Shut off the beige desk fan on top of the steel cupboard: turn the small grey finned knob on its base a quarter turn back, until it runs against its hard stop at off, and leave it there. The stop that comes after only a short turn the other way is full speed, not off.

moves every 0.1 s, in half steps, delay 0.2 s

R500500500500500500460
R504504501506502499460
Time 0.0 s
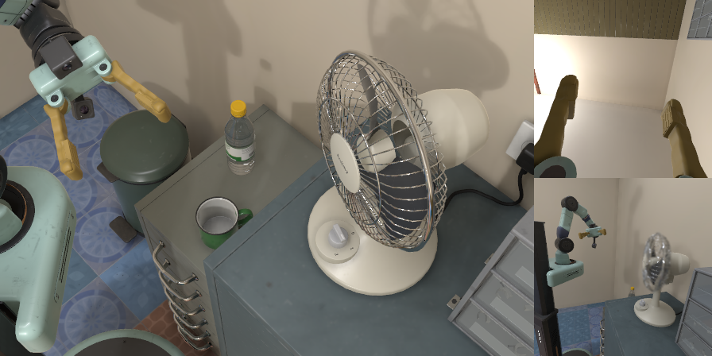C559 R461648348556507417582478553100e413612360

R508512501514504499460
R514522501523506498500
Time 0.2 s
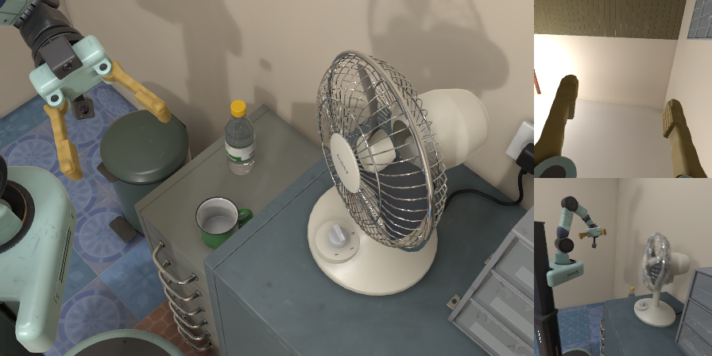C559 R461648348556507417582478553100e413612360

R518530501531508496500
R518532503538510495500
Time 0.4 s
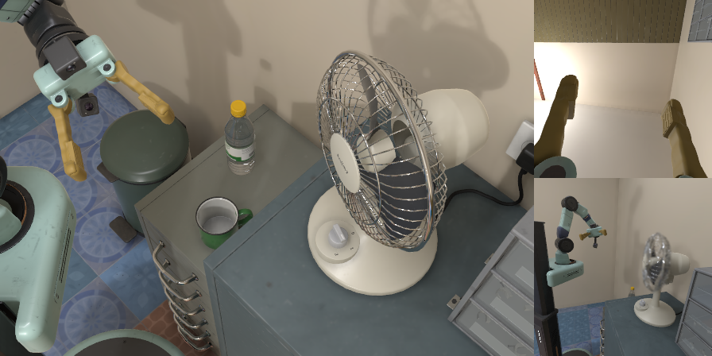C559 R462649348554512417583474550100e413612360

R518532503537510497460
R518532503537510497480
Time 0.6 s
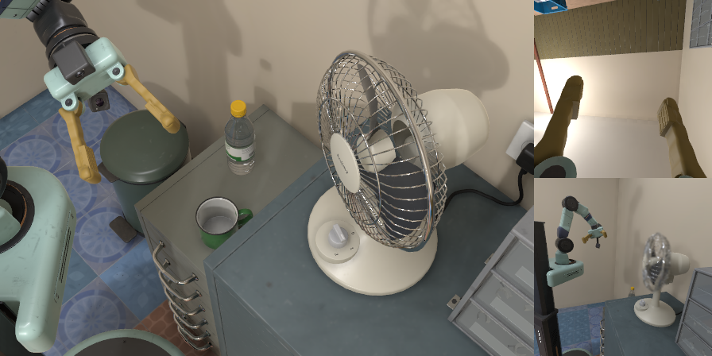C559 R464653348551522417584466543079e414612359

R517532505538510495500
R517530507538510495500
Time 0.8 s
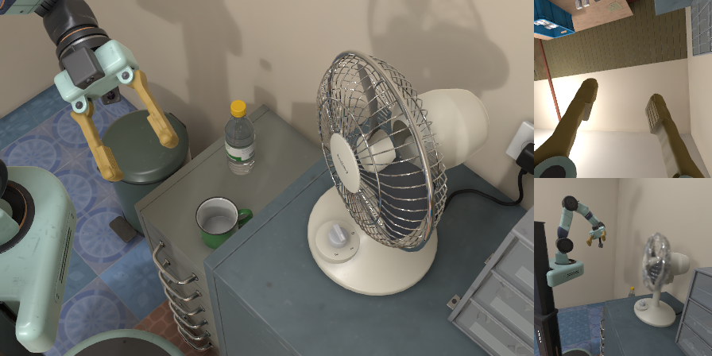C559 R466656348548532419585460534060e414612359

R517530507538510495500
R517530505538510495500
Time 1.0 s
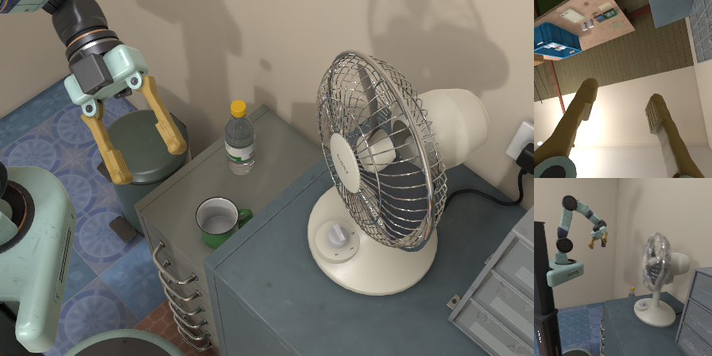C559 R468660349546543422585454525056e415612358

R517530505538510495500
R517530507537512497500
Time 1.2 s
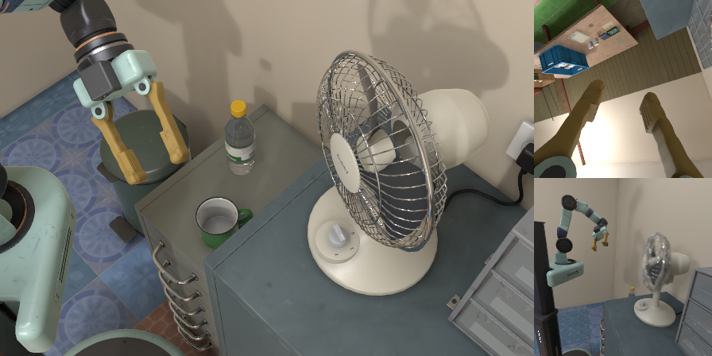C559 R470663350543552427585450515045e415611357

R519530508537512497500
R521530508538512495500
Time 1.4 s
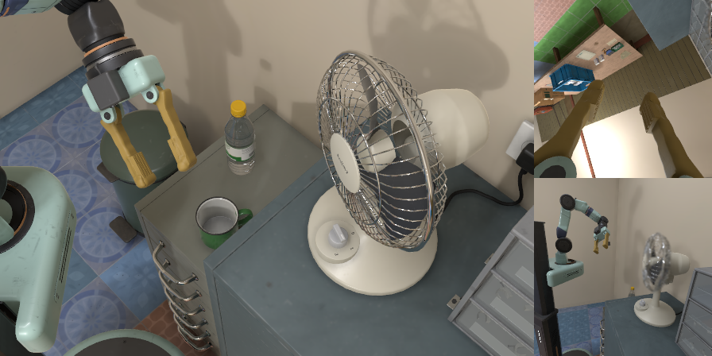C559 R472666350541561433585447504045e415611355

R521530508536512494500
R521530508536512494500
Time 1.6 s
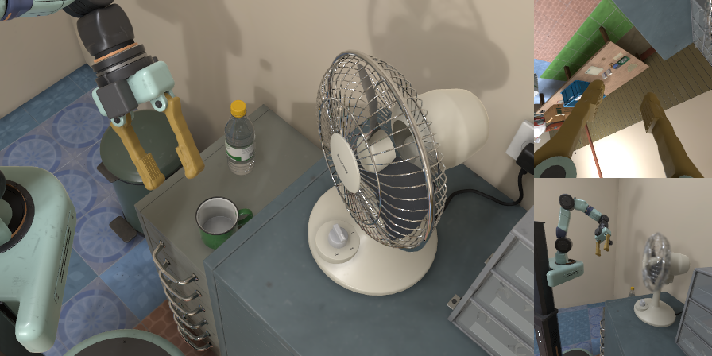C559 R474669351539570440584446492045e415611355

R521530508536514494500
R521530508536514494500
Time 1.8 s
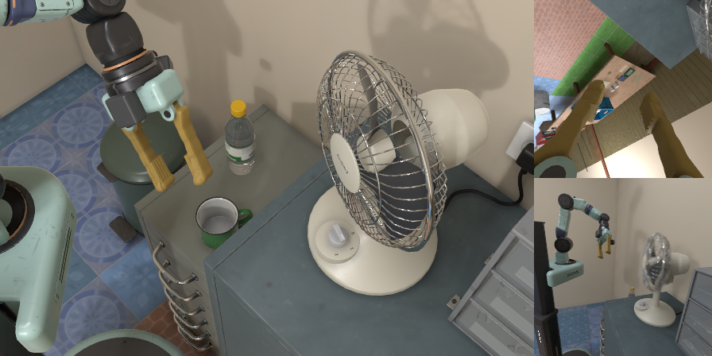C559 R476673352538577448582447481045e415611354

R521532508536514494500
R521532510536514494500
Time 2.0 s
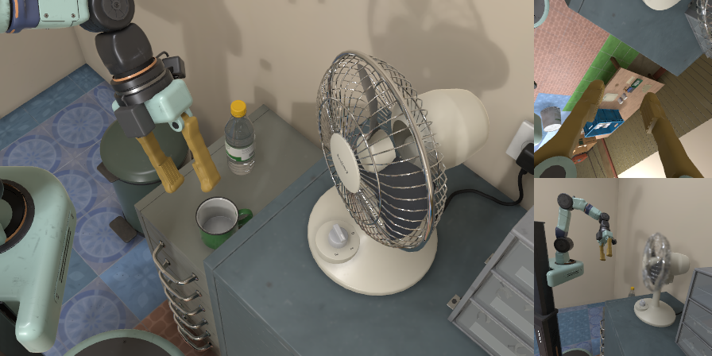C559 R478676353537582456580448470045e415611353

R521532510536514494500
R521532510536514492500
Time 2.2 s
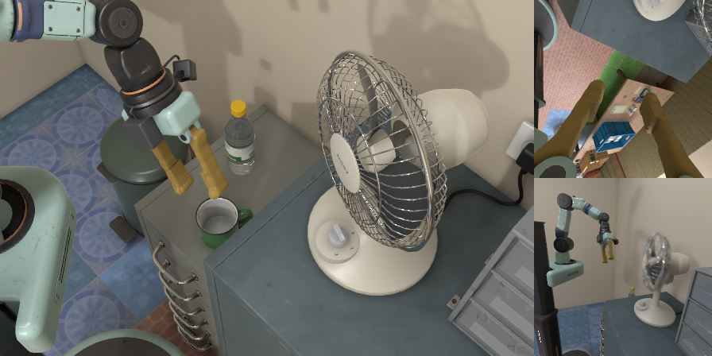C559 R481680353536587466577452459045e416611353

R522532510536516492500
R522530512534518492500
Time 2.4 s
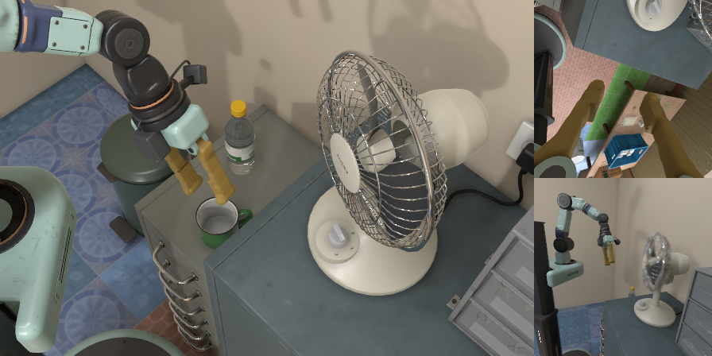C559 R483683355536590475574456449045e417611352

R522530512534518492500
R522530514532520492500
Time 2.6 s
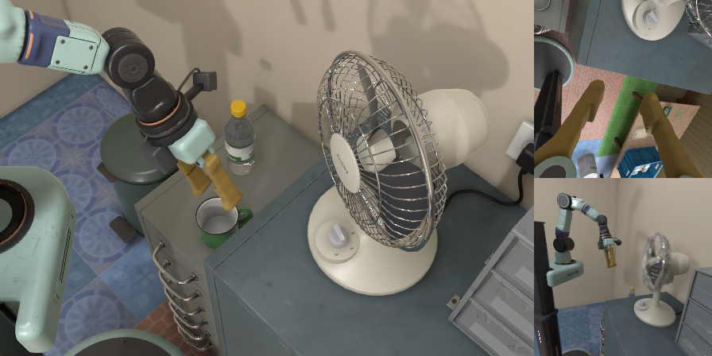C559 R485687356538591485569462439045e418611352

R522528514532520490500
R522526514530522489500
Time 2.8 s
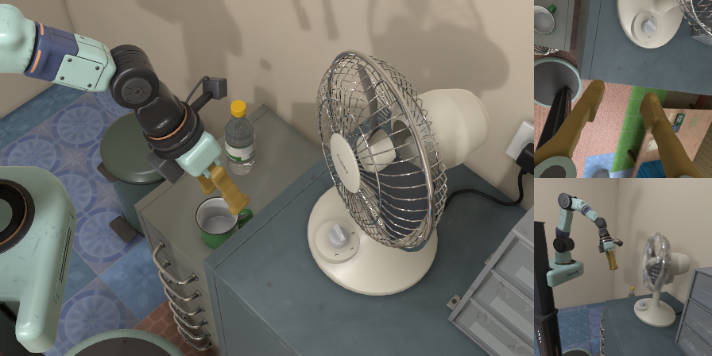C559 R488690357539592494563468429045e420612352

R524526513528524489500
R524528513526526491500
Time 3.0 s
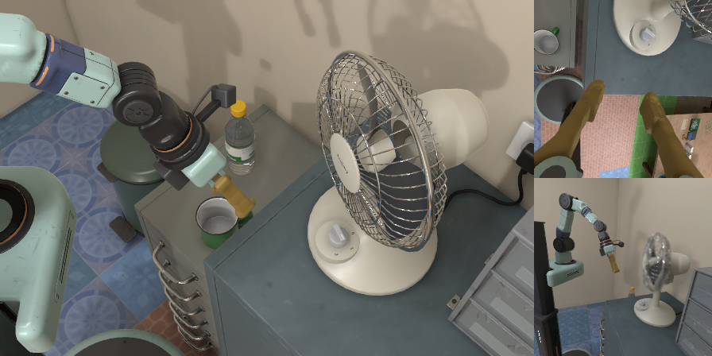C559 R490693359543590501556475421045e422612351

R524528515526528491500
R524528515522530490500
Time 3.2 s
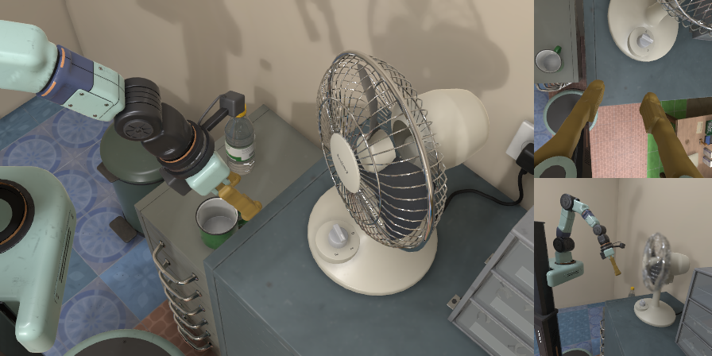C559 R493696360546588506548481414045e424613351

R524526513518532489500
R524528515518534491500
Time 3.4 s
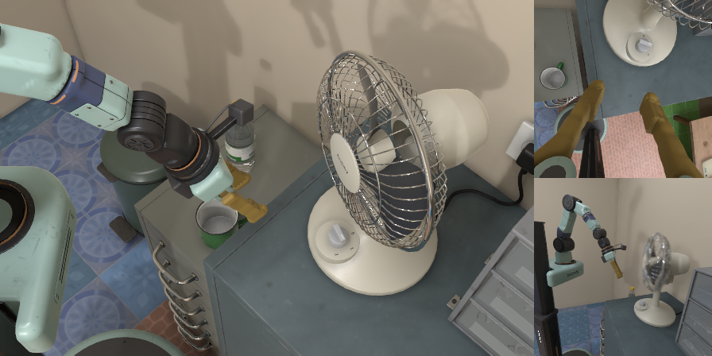C559 R495699361550586509537488408045e427614351

R524530513514536492500
R524528511508536491500
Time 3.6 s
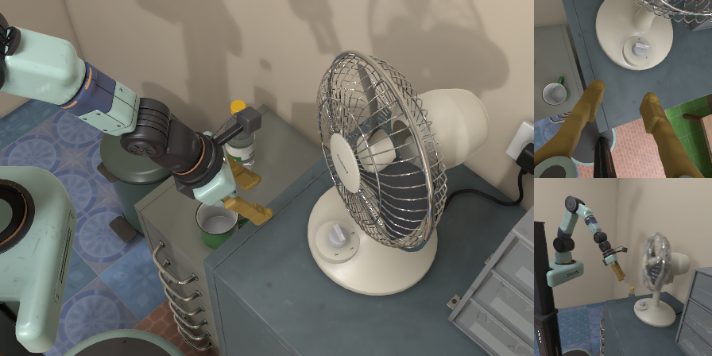C559 R498702363554584509526493404045e431615352

R522528510503538493500
R520528512503538494500
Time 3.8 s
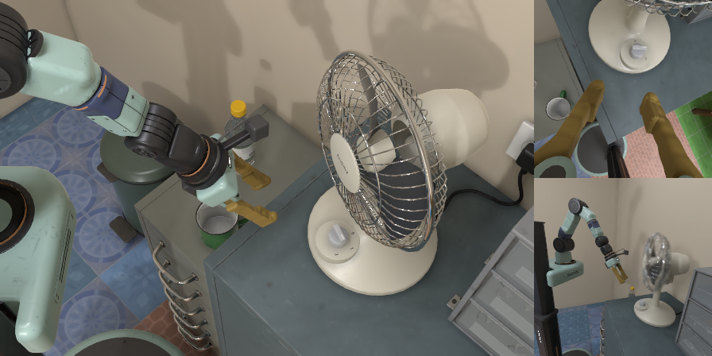C559 R501706364558581505512497401045e435617354

R518526513503538494500
R516522511501538494500
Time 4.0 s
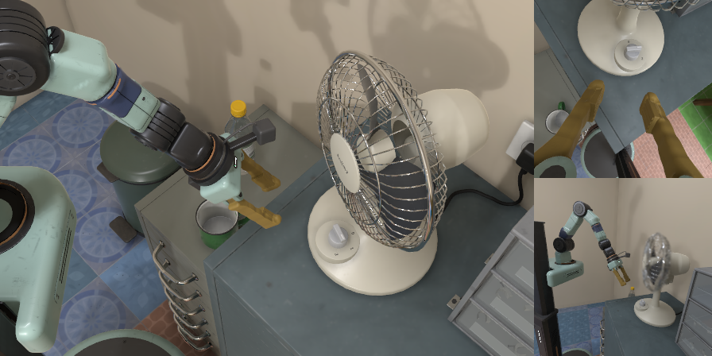C559 R503709365560580497498498400045e438620357

R512520510501536494500
R509516508501530494500
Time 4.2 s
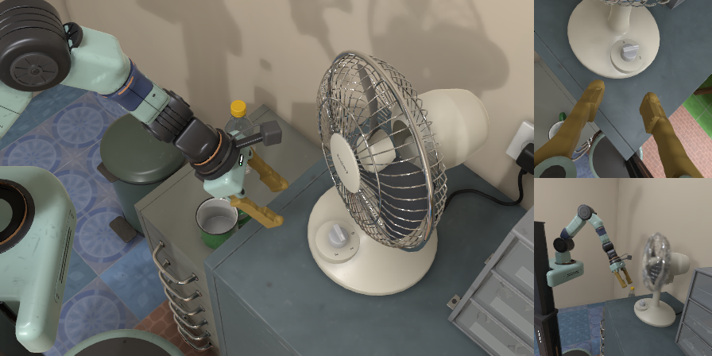C559 R505712366561579489484499401045e441623361

R507512505501524496500
R505506505500514498500
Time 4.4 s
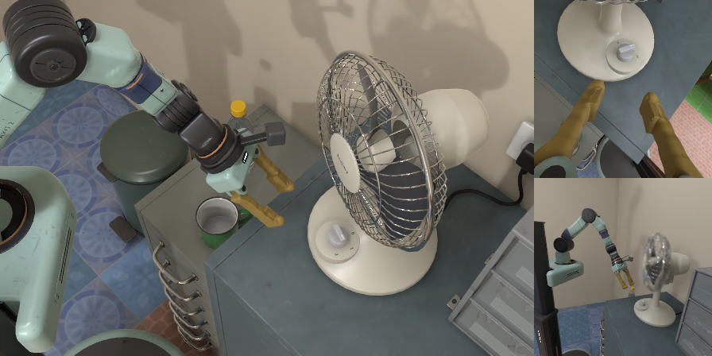C559 R506714367560578482472499404045e443626365

R502502502
hold
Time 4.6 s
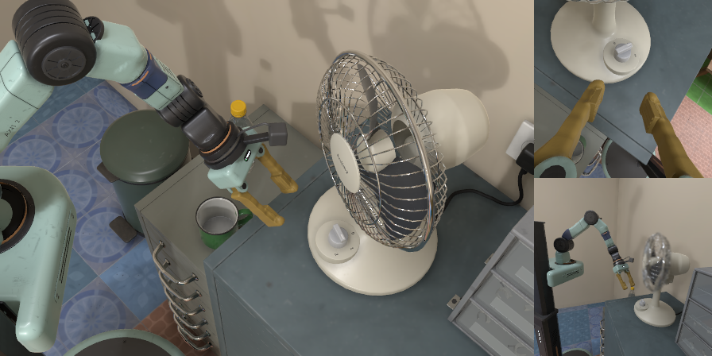C559 R507715368560577477464500407045e445628367

R500500500500500500500
R500500500
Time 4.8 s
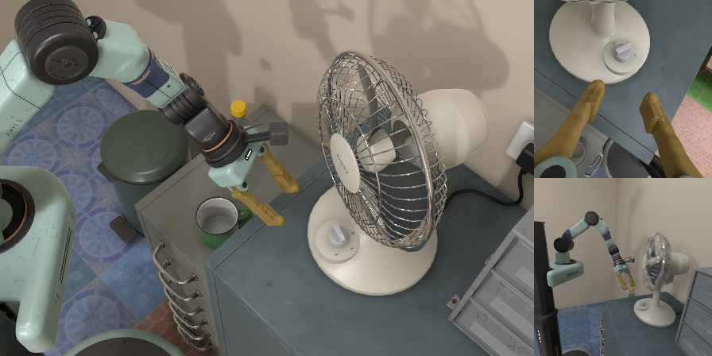C559 R507715368560577476463500407045e445629368

hold
R511506498499504496500
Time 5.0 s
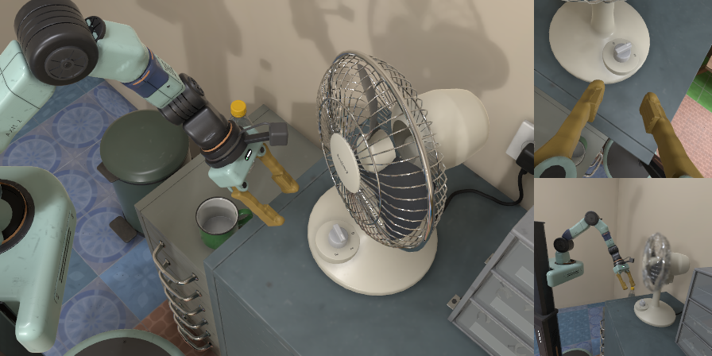C559 R507715368560577476463500407045e445629368

R527514495496510491500
R546522492492516486500
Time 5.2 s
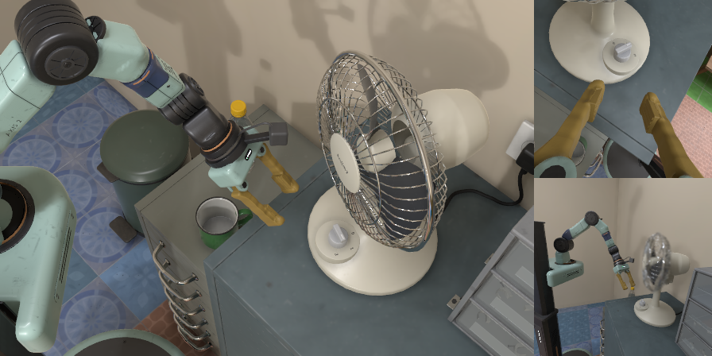C559 R507715368560576476463500407045e445629368

R561528491489518482500
R568532486488520479500
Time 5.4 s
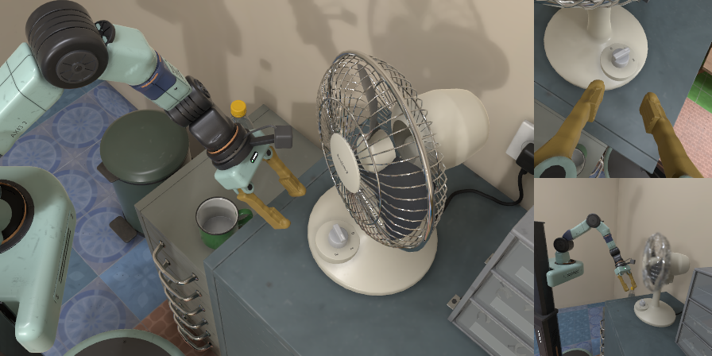C559 R511717367562574472459500409045e447631369

R568534482488522477500
R557530480488520477500
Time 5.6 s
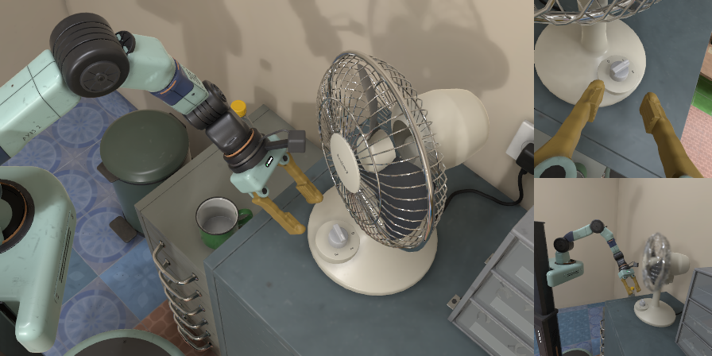C559 R518720366564568464452499412045e451638372

R540524481491514482500
R527518485494510487500
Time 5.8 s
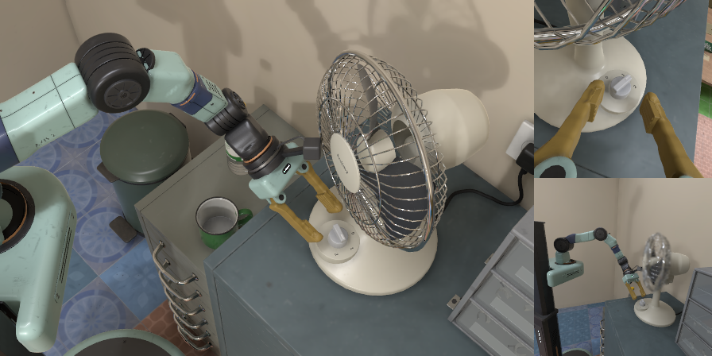C559 R525724364566561456445499417045e455648374

R516510489496506491500
R507506495
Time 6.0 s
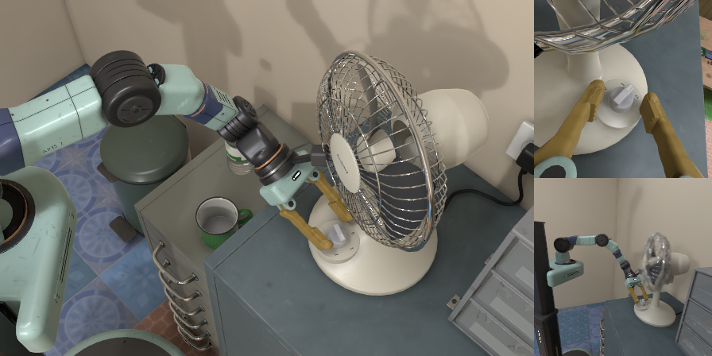C559 R529726362567556451441500419045e457656374

R502502498
R500500500500500500500
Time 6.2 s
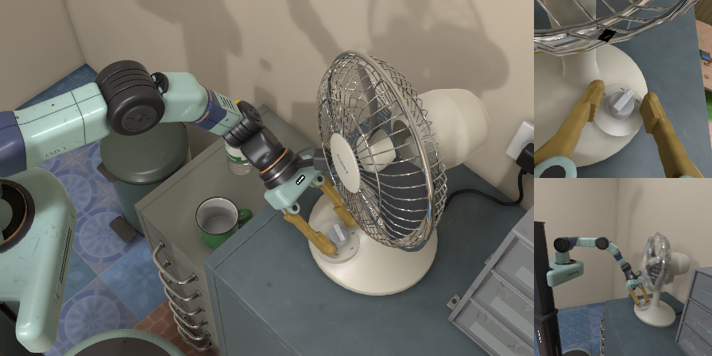C559 R530727361567553448439500421045e458660374

R500500500500502500478
hold
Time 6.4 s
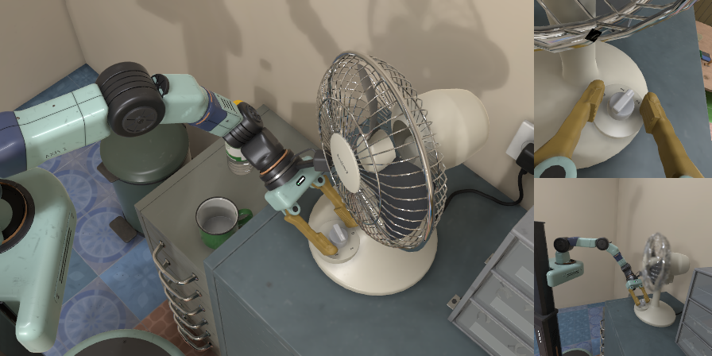C559 R530728361567553449439500421045e458661374

hold
hold
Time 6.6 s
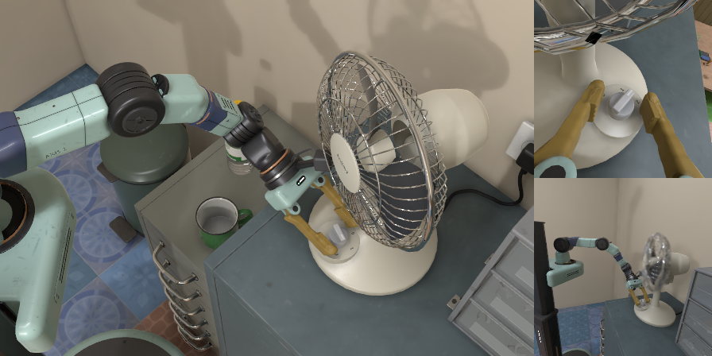C559 R530728361567553448438500421045e458661374

hold
hold
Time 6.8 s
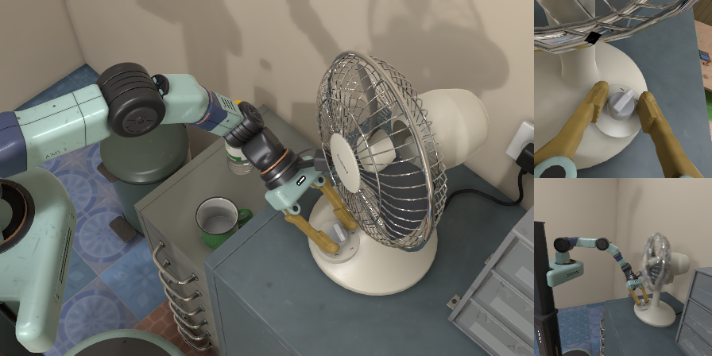C559 R530728361567553448438500421030e458661374

hold
R500498500500500500493
R500498500500500500504
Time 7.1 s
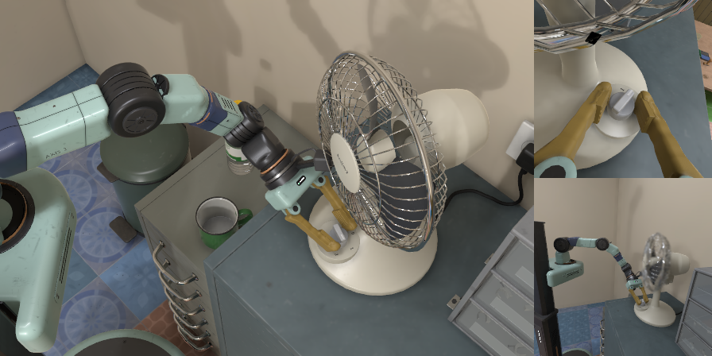C559 R530728361567553448438500421029e458661374

hold
hold
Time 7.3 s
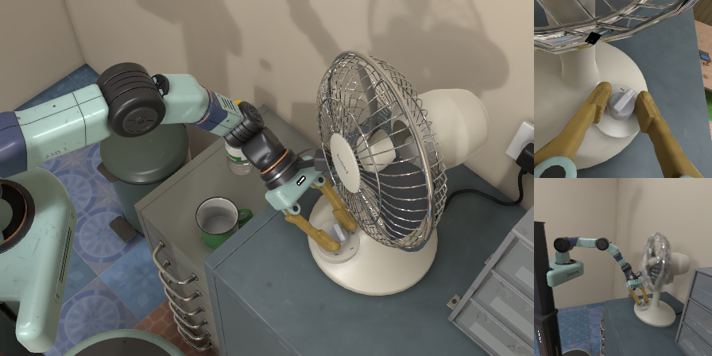C559 R530728361567553448438500421029e458661374

hold
hold
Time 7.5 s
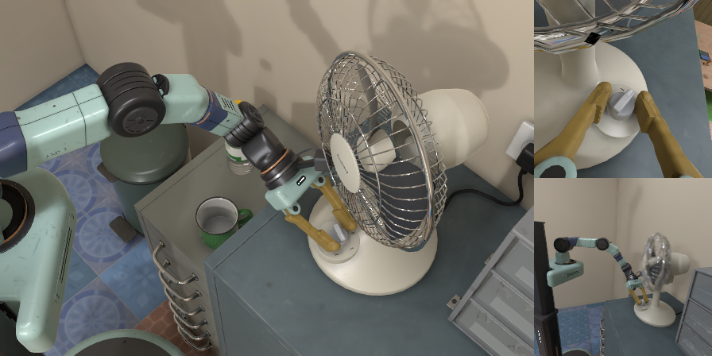C559 R530728361567553448438500421029e458661374

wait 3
R502496500
hold
hold
R502496500500496498500
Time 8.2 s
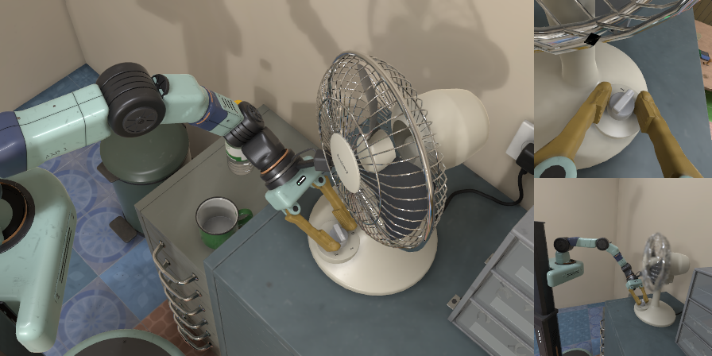C559 R530728361567553448438500421029e458661374

R502496500500488498500
R504496501498478498500
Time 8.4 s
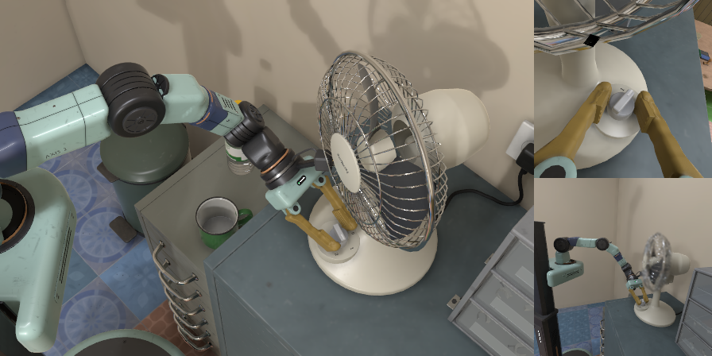C559 R530728361567553448438500421029e458661374

R504496501498470500500
R504496501500464500500
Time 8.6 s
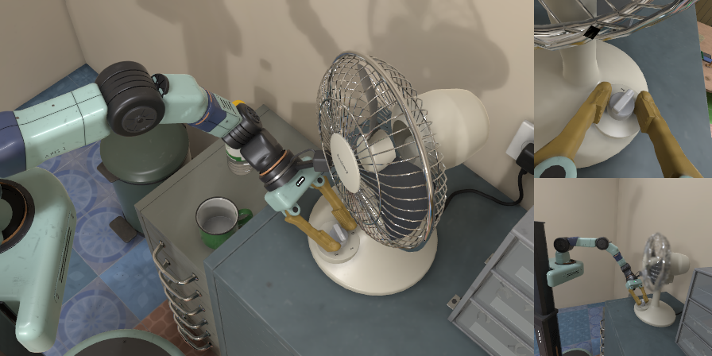C559 R530728361569553451442500419029e458660374

R504496501500464500500
R504498501500464500500
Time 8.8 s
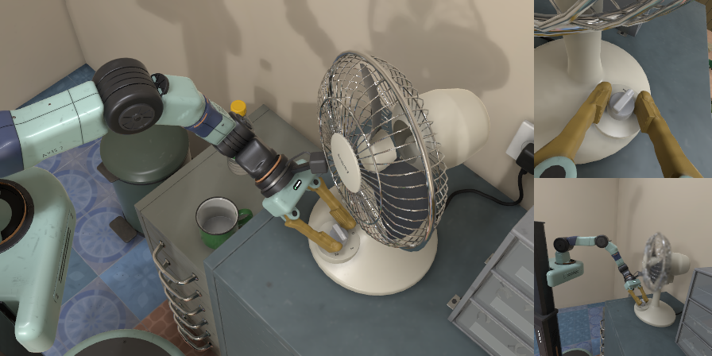C559 R530728361574553458451500413029e458656372

R504498501500464500500
R504498501500464500500
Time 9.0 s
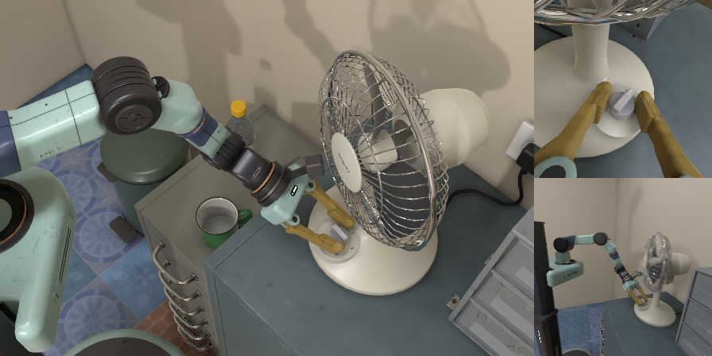C559 R530728361579553469464500407029e459653369

R504496501498464500500
R504496501498464500500
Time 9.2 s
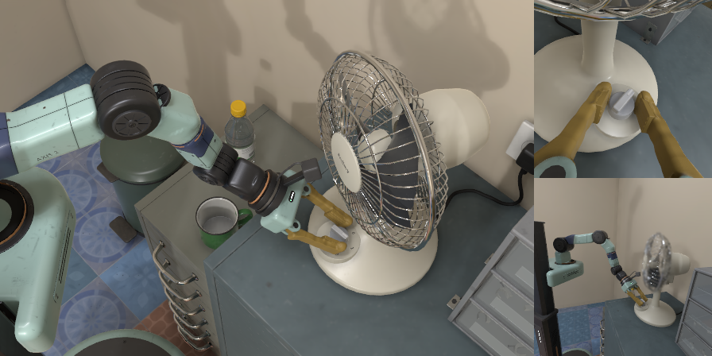C559 R530728362583553481477501403029e460651366

R504496503498462500500
R504496503500462498500
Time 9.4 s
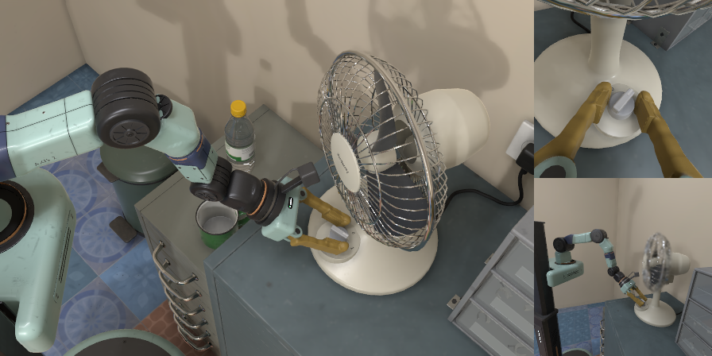C559 R530728362584553492491500400029e460650361

R504496503500464498500
R504496501500464498500
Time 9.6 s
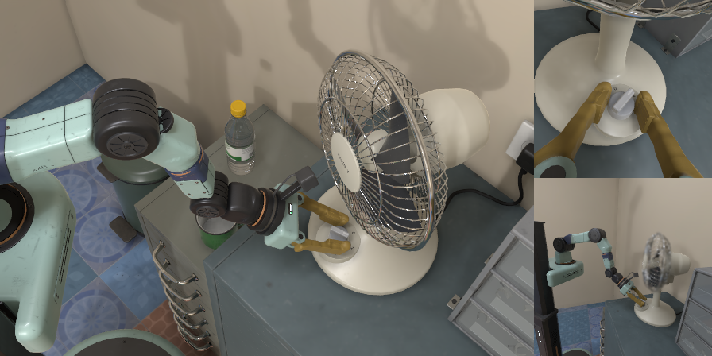C559 R530728362584553504505500400029e461649357

R504496501498464498500
R502496500498464498500
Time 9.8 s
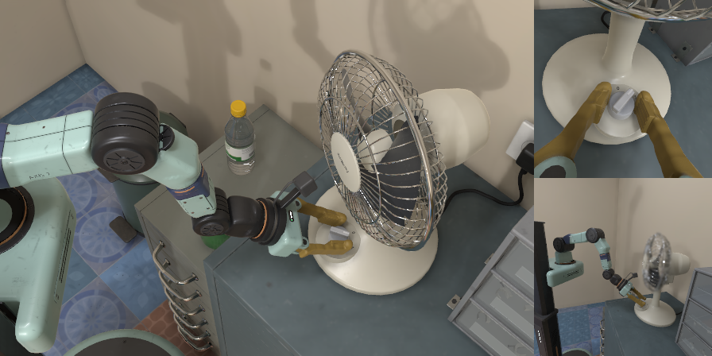C559 R530728362583553516519501402029e461649352

R502496502500464498500
R502496502500464498500
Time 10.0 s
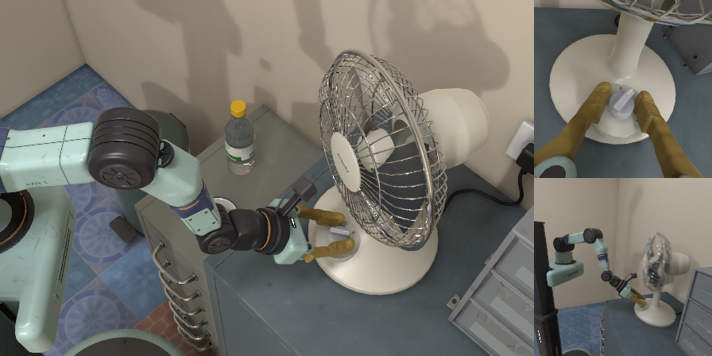C559 R530728363580553527532501405029e462650347

R502496502500464498500
R502496502500464498500
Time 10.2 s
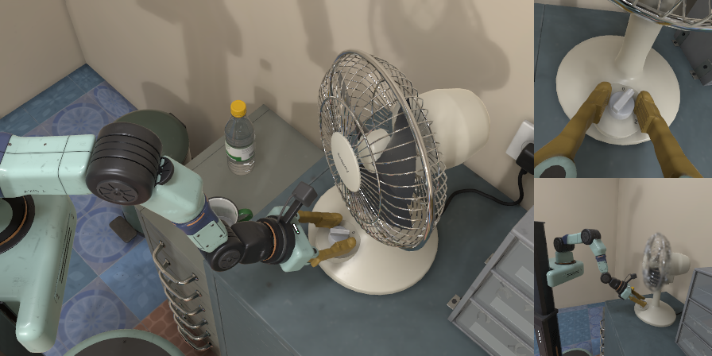C559 R530728363575553538545501411029e462651343

R504496503500464498500
R502496502500464498500
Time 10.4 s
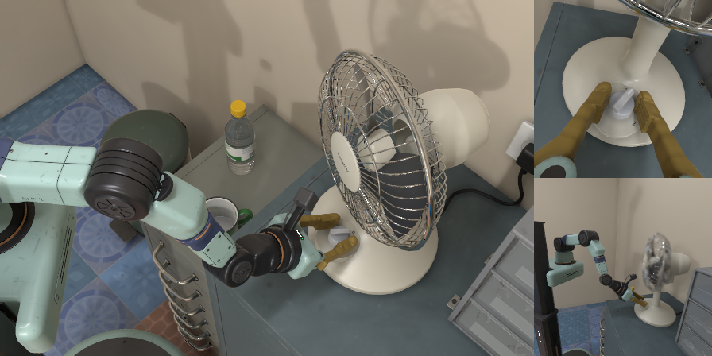C559 R530728363569553548557501418029e462653340

R502496500501466496500
R502498500501472496500
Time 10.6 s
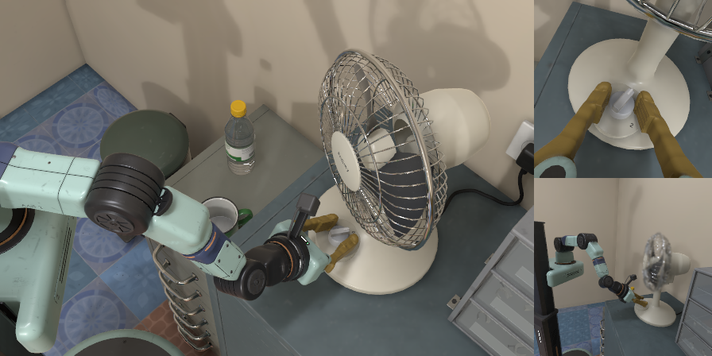C559 R530728363562554558568501426029e462657337

R502496500500480498500
R502496500500484498500
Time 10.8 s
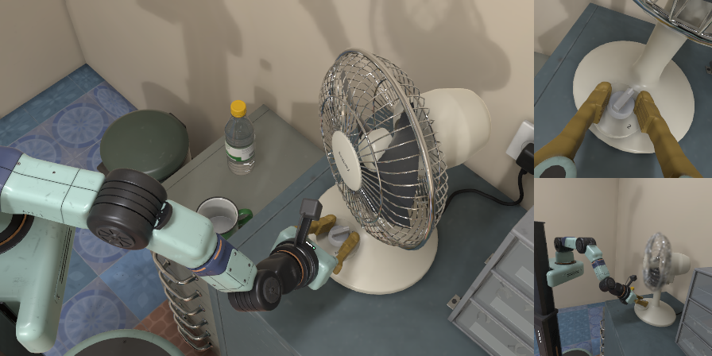C559 R530728364554553565577501436029e462661335

hold
hold
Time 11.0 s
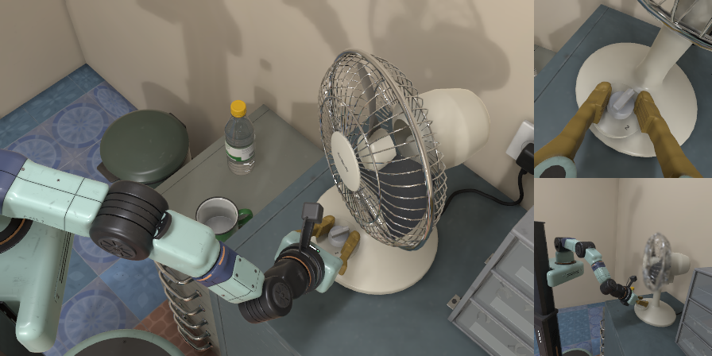C559 R530728364549553569582500442030e462665334

R502496500500498500500
hold
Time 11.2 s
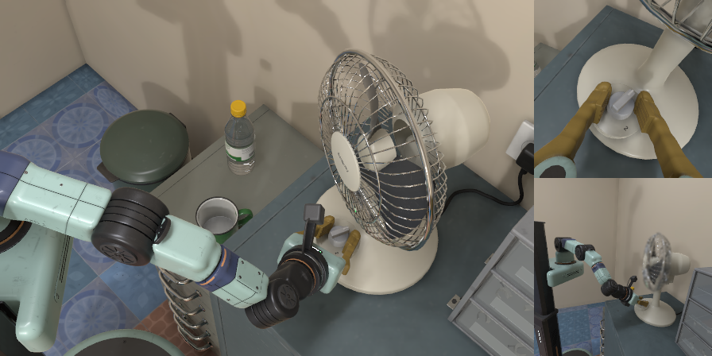C559 R530728364546553571584500445029e462668334

hold
hold
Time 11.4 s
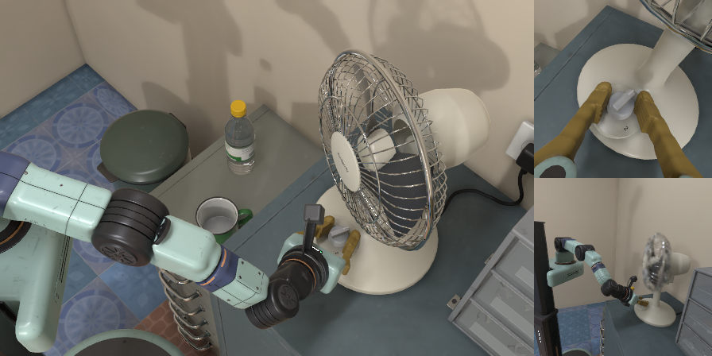C559 R530728364546553571584500446029e462668334

hold
hold
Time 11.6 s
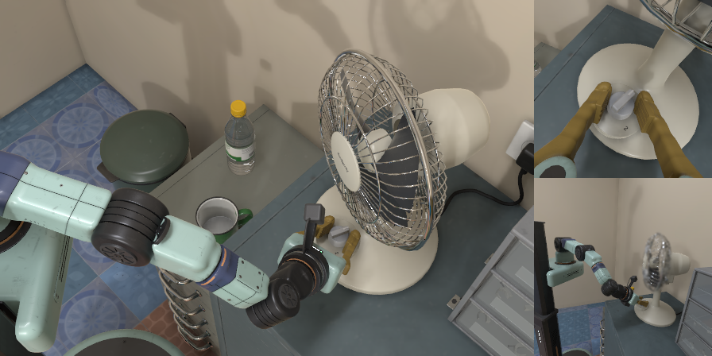C559 R530728364546554571584500446029e462668334

hold
R500500500500500500500
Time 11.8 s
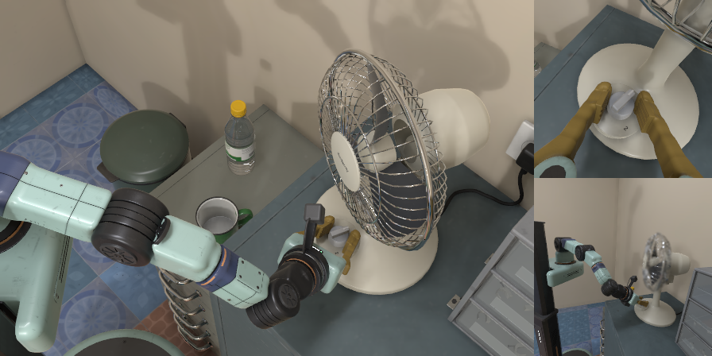C559 R530728364546554571584500446029e462668334

hold
hold
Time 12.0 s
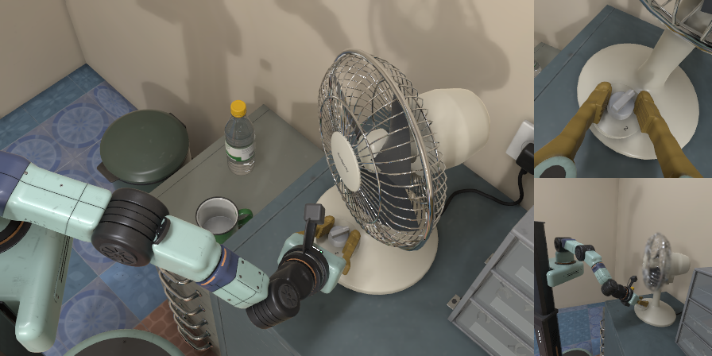C559 R530728364546554571584500446029e462668334

hold
R500500500500500500510
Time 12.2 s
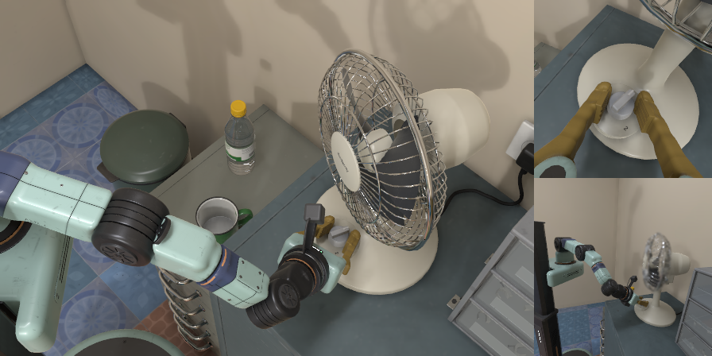C559 R530728364546554571584500446029e462668334

hold
hold
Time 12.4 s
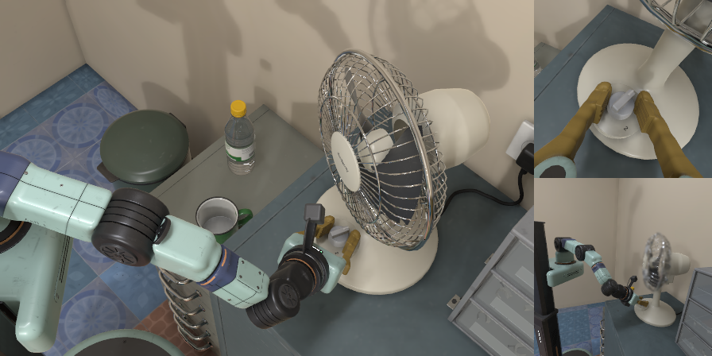C559 R530728364546554571584500446029e462668334

hold
hold
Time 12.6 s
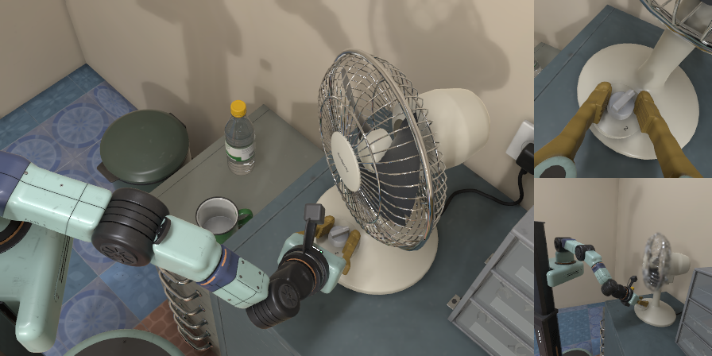C559 R530728364546554571584500446029e462668334

hold
R499498496500502502511
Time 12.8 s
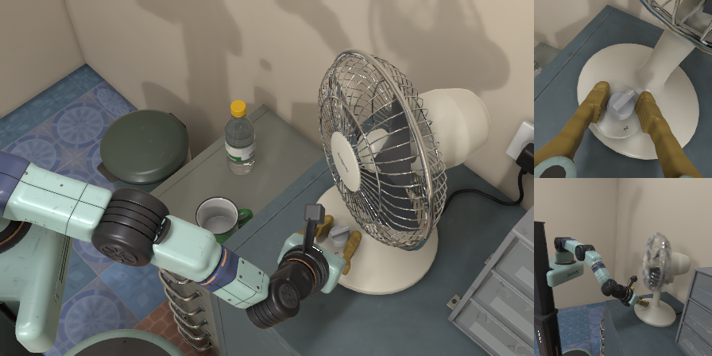C559 R530728364546554571584500446039e462668334

R496490489497504504500
R489482482493506507500
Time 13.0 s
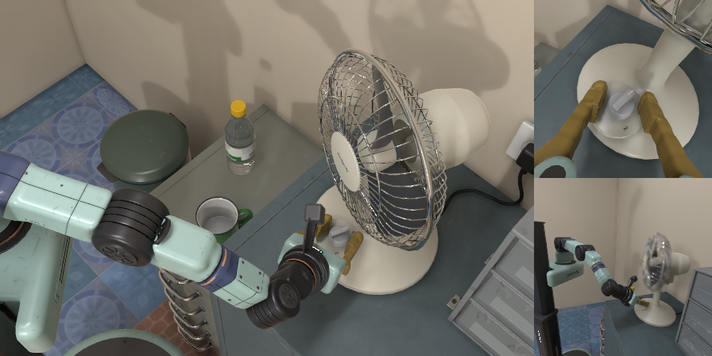C559 R530728364546554571584500446039e462668334

R474474475486510512500
R461468468481512517500
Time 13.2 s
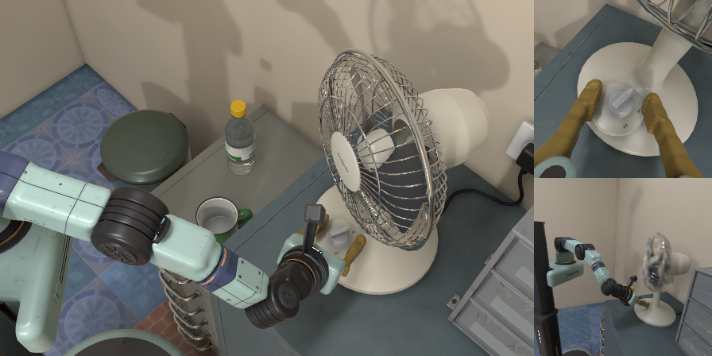C559 R529727363546555570583501445050e462666333

R450464464480514523500
R446462461478516522500
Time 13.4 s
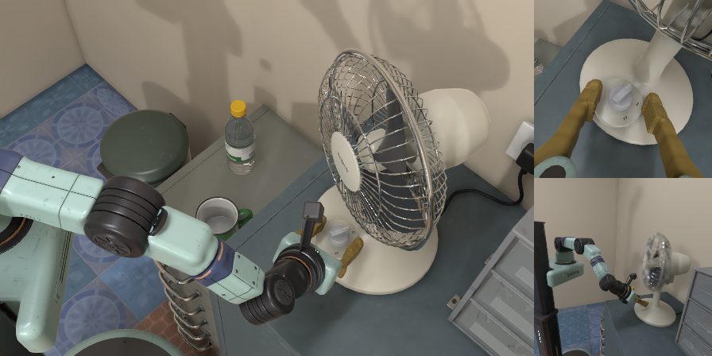C559 R527724360546560565581501442050e461658333

R450460460476518522500
R463460460478520518500
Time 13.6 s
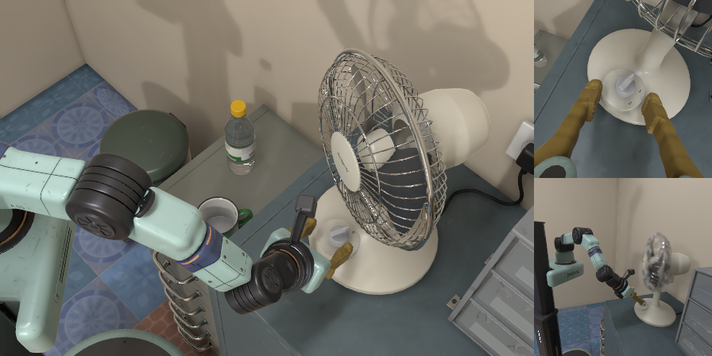C559 R522721356545568558578502437050e458647333

R478466465481518513500
R491476474486512508500
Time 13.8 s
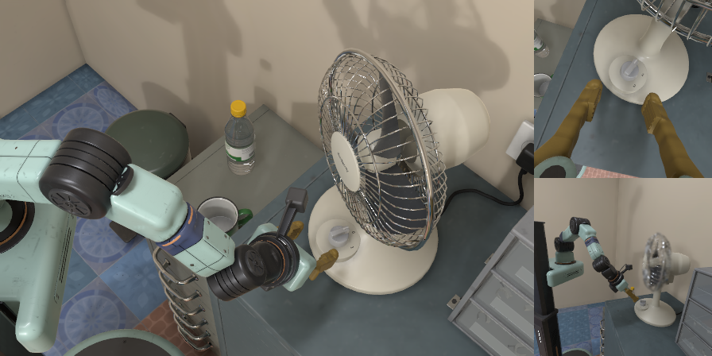C559 R517716352543576549573502432050e454638335

R499488486493506505500
hold
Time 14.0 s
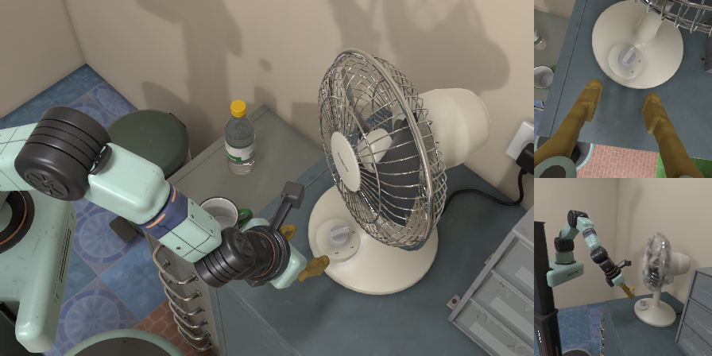C559 R514712348543581540568501427050e451632336

hold
hold
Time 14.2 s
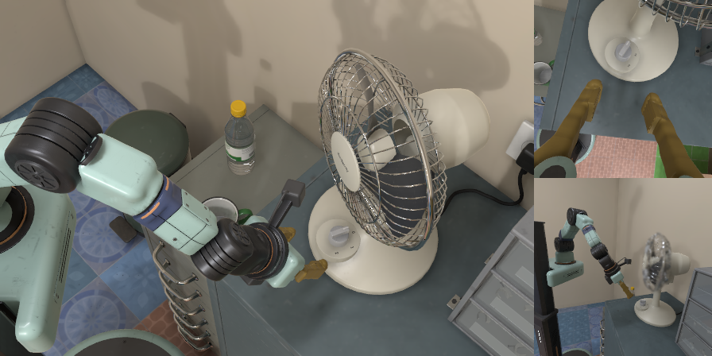C559 R513711346542583537566500425050e450631336

hold
hold
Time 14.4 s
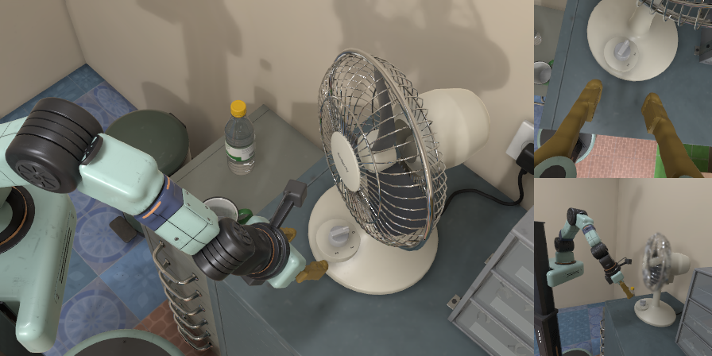C559 R514711346542583537566500425050e450631336

R500502500
hold
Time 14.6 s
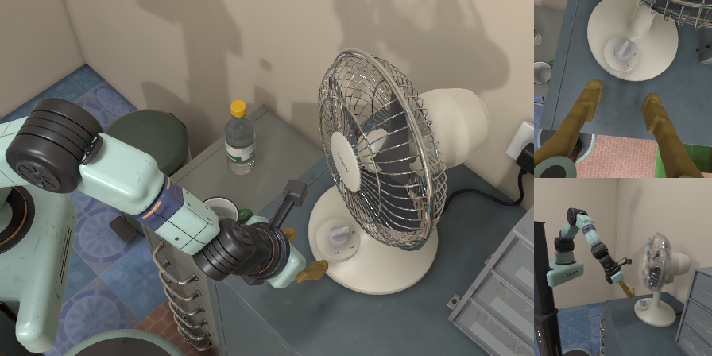C559 R514711346542583537566500425050e450631336

R500502502
hold
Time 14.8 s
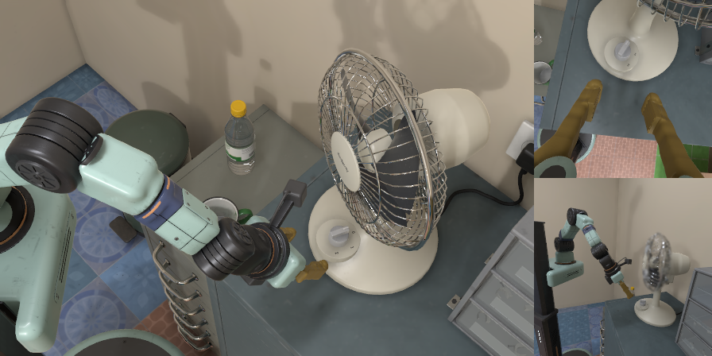C559 R514711346542583537566500425050e450631336

hold
hold
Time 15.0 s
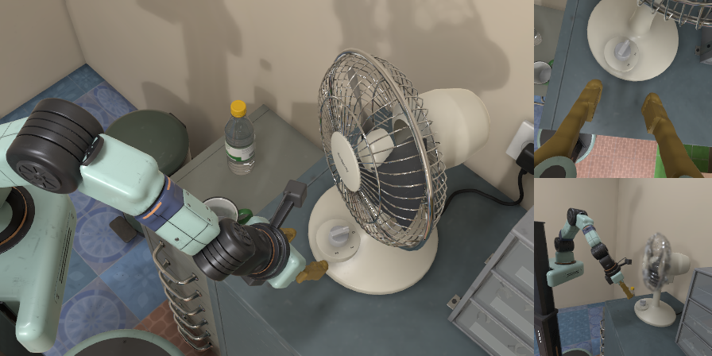C559 R514711346542583537566500425050e450631336

hold
hold
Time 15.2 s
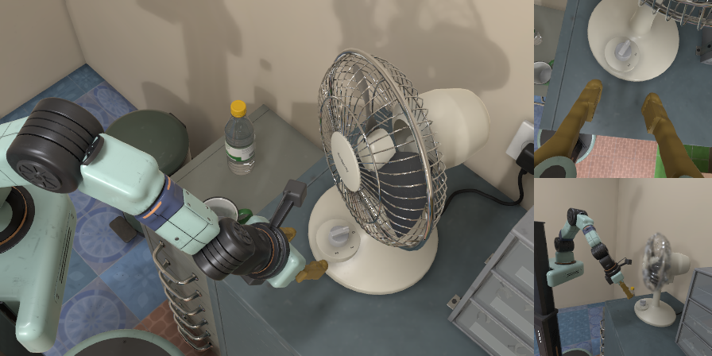C559 R514711346542583537566500425050e450631336

hold
hold
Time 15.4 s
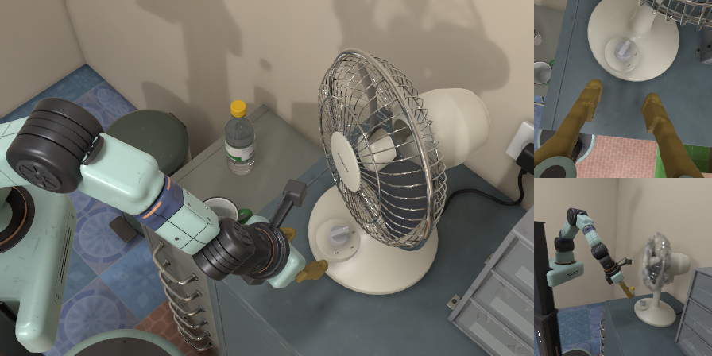C559 R514711346542583537566500425050e450631336

hold
hold
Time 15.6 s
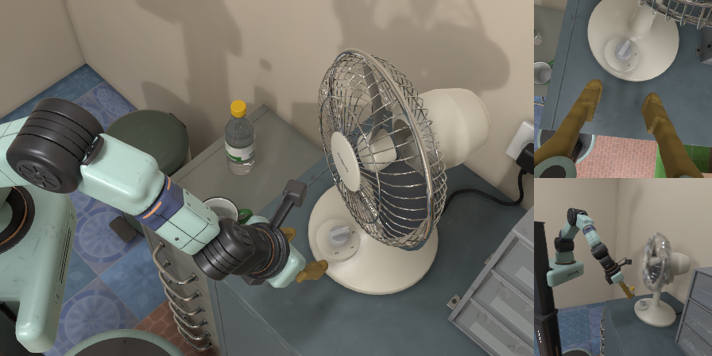C559 R514711346542583537566500425050e450631336

hold
hold
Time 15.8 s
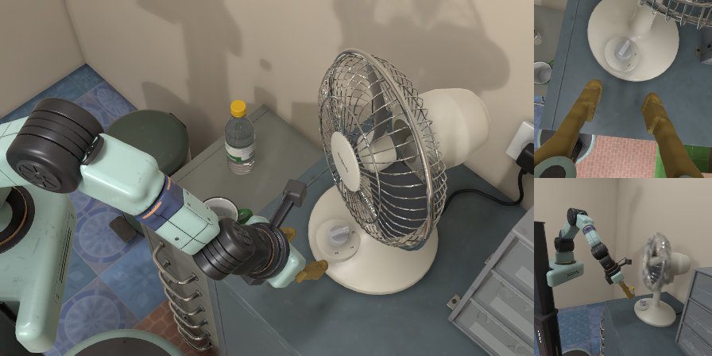C559 R514711346542583537566500425050e450631336

hold
hold
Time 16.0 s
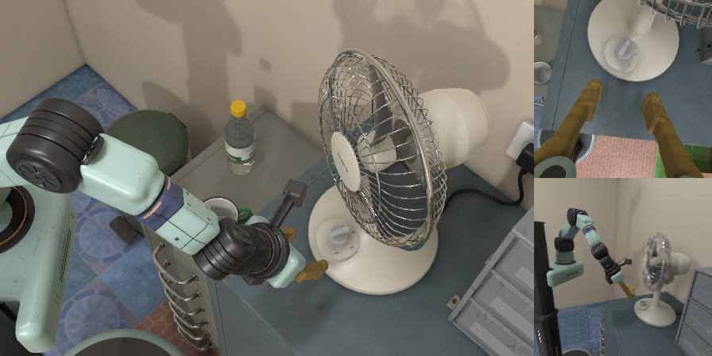C559 R514711346542583537566500425050e450631336

hold
hold
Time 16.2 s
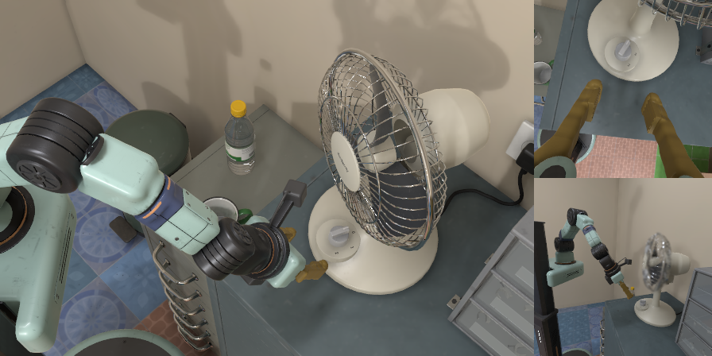C559 R514711346542583537566500425050e450631336

hold
hold
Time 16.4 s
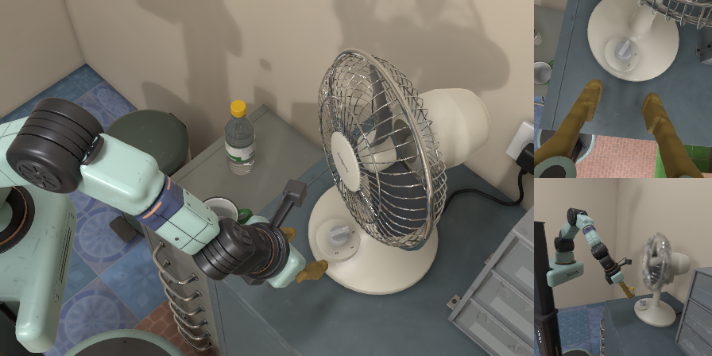C559 R514711346542583537566500425050e450631336

hold
hold
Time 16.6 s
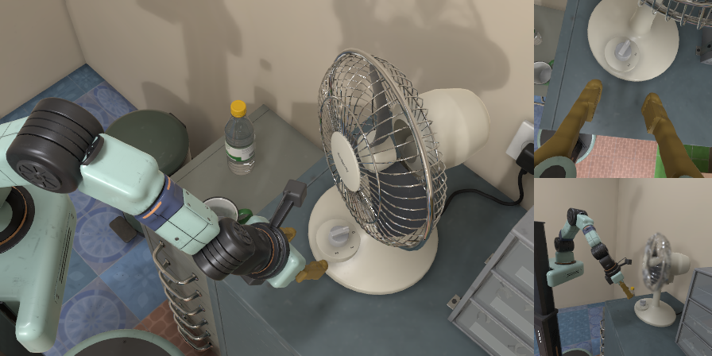C559 R514711346542583537566500425050e450631336

hold
hold
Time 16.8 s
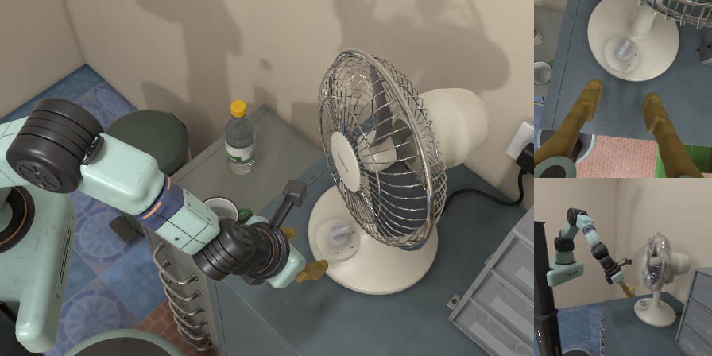C559 R514711346542583537566500425050e450631336

done
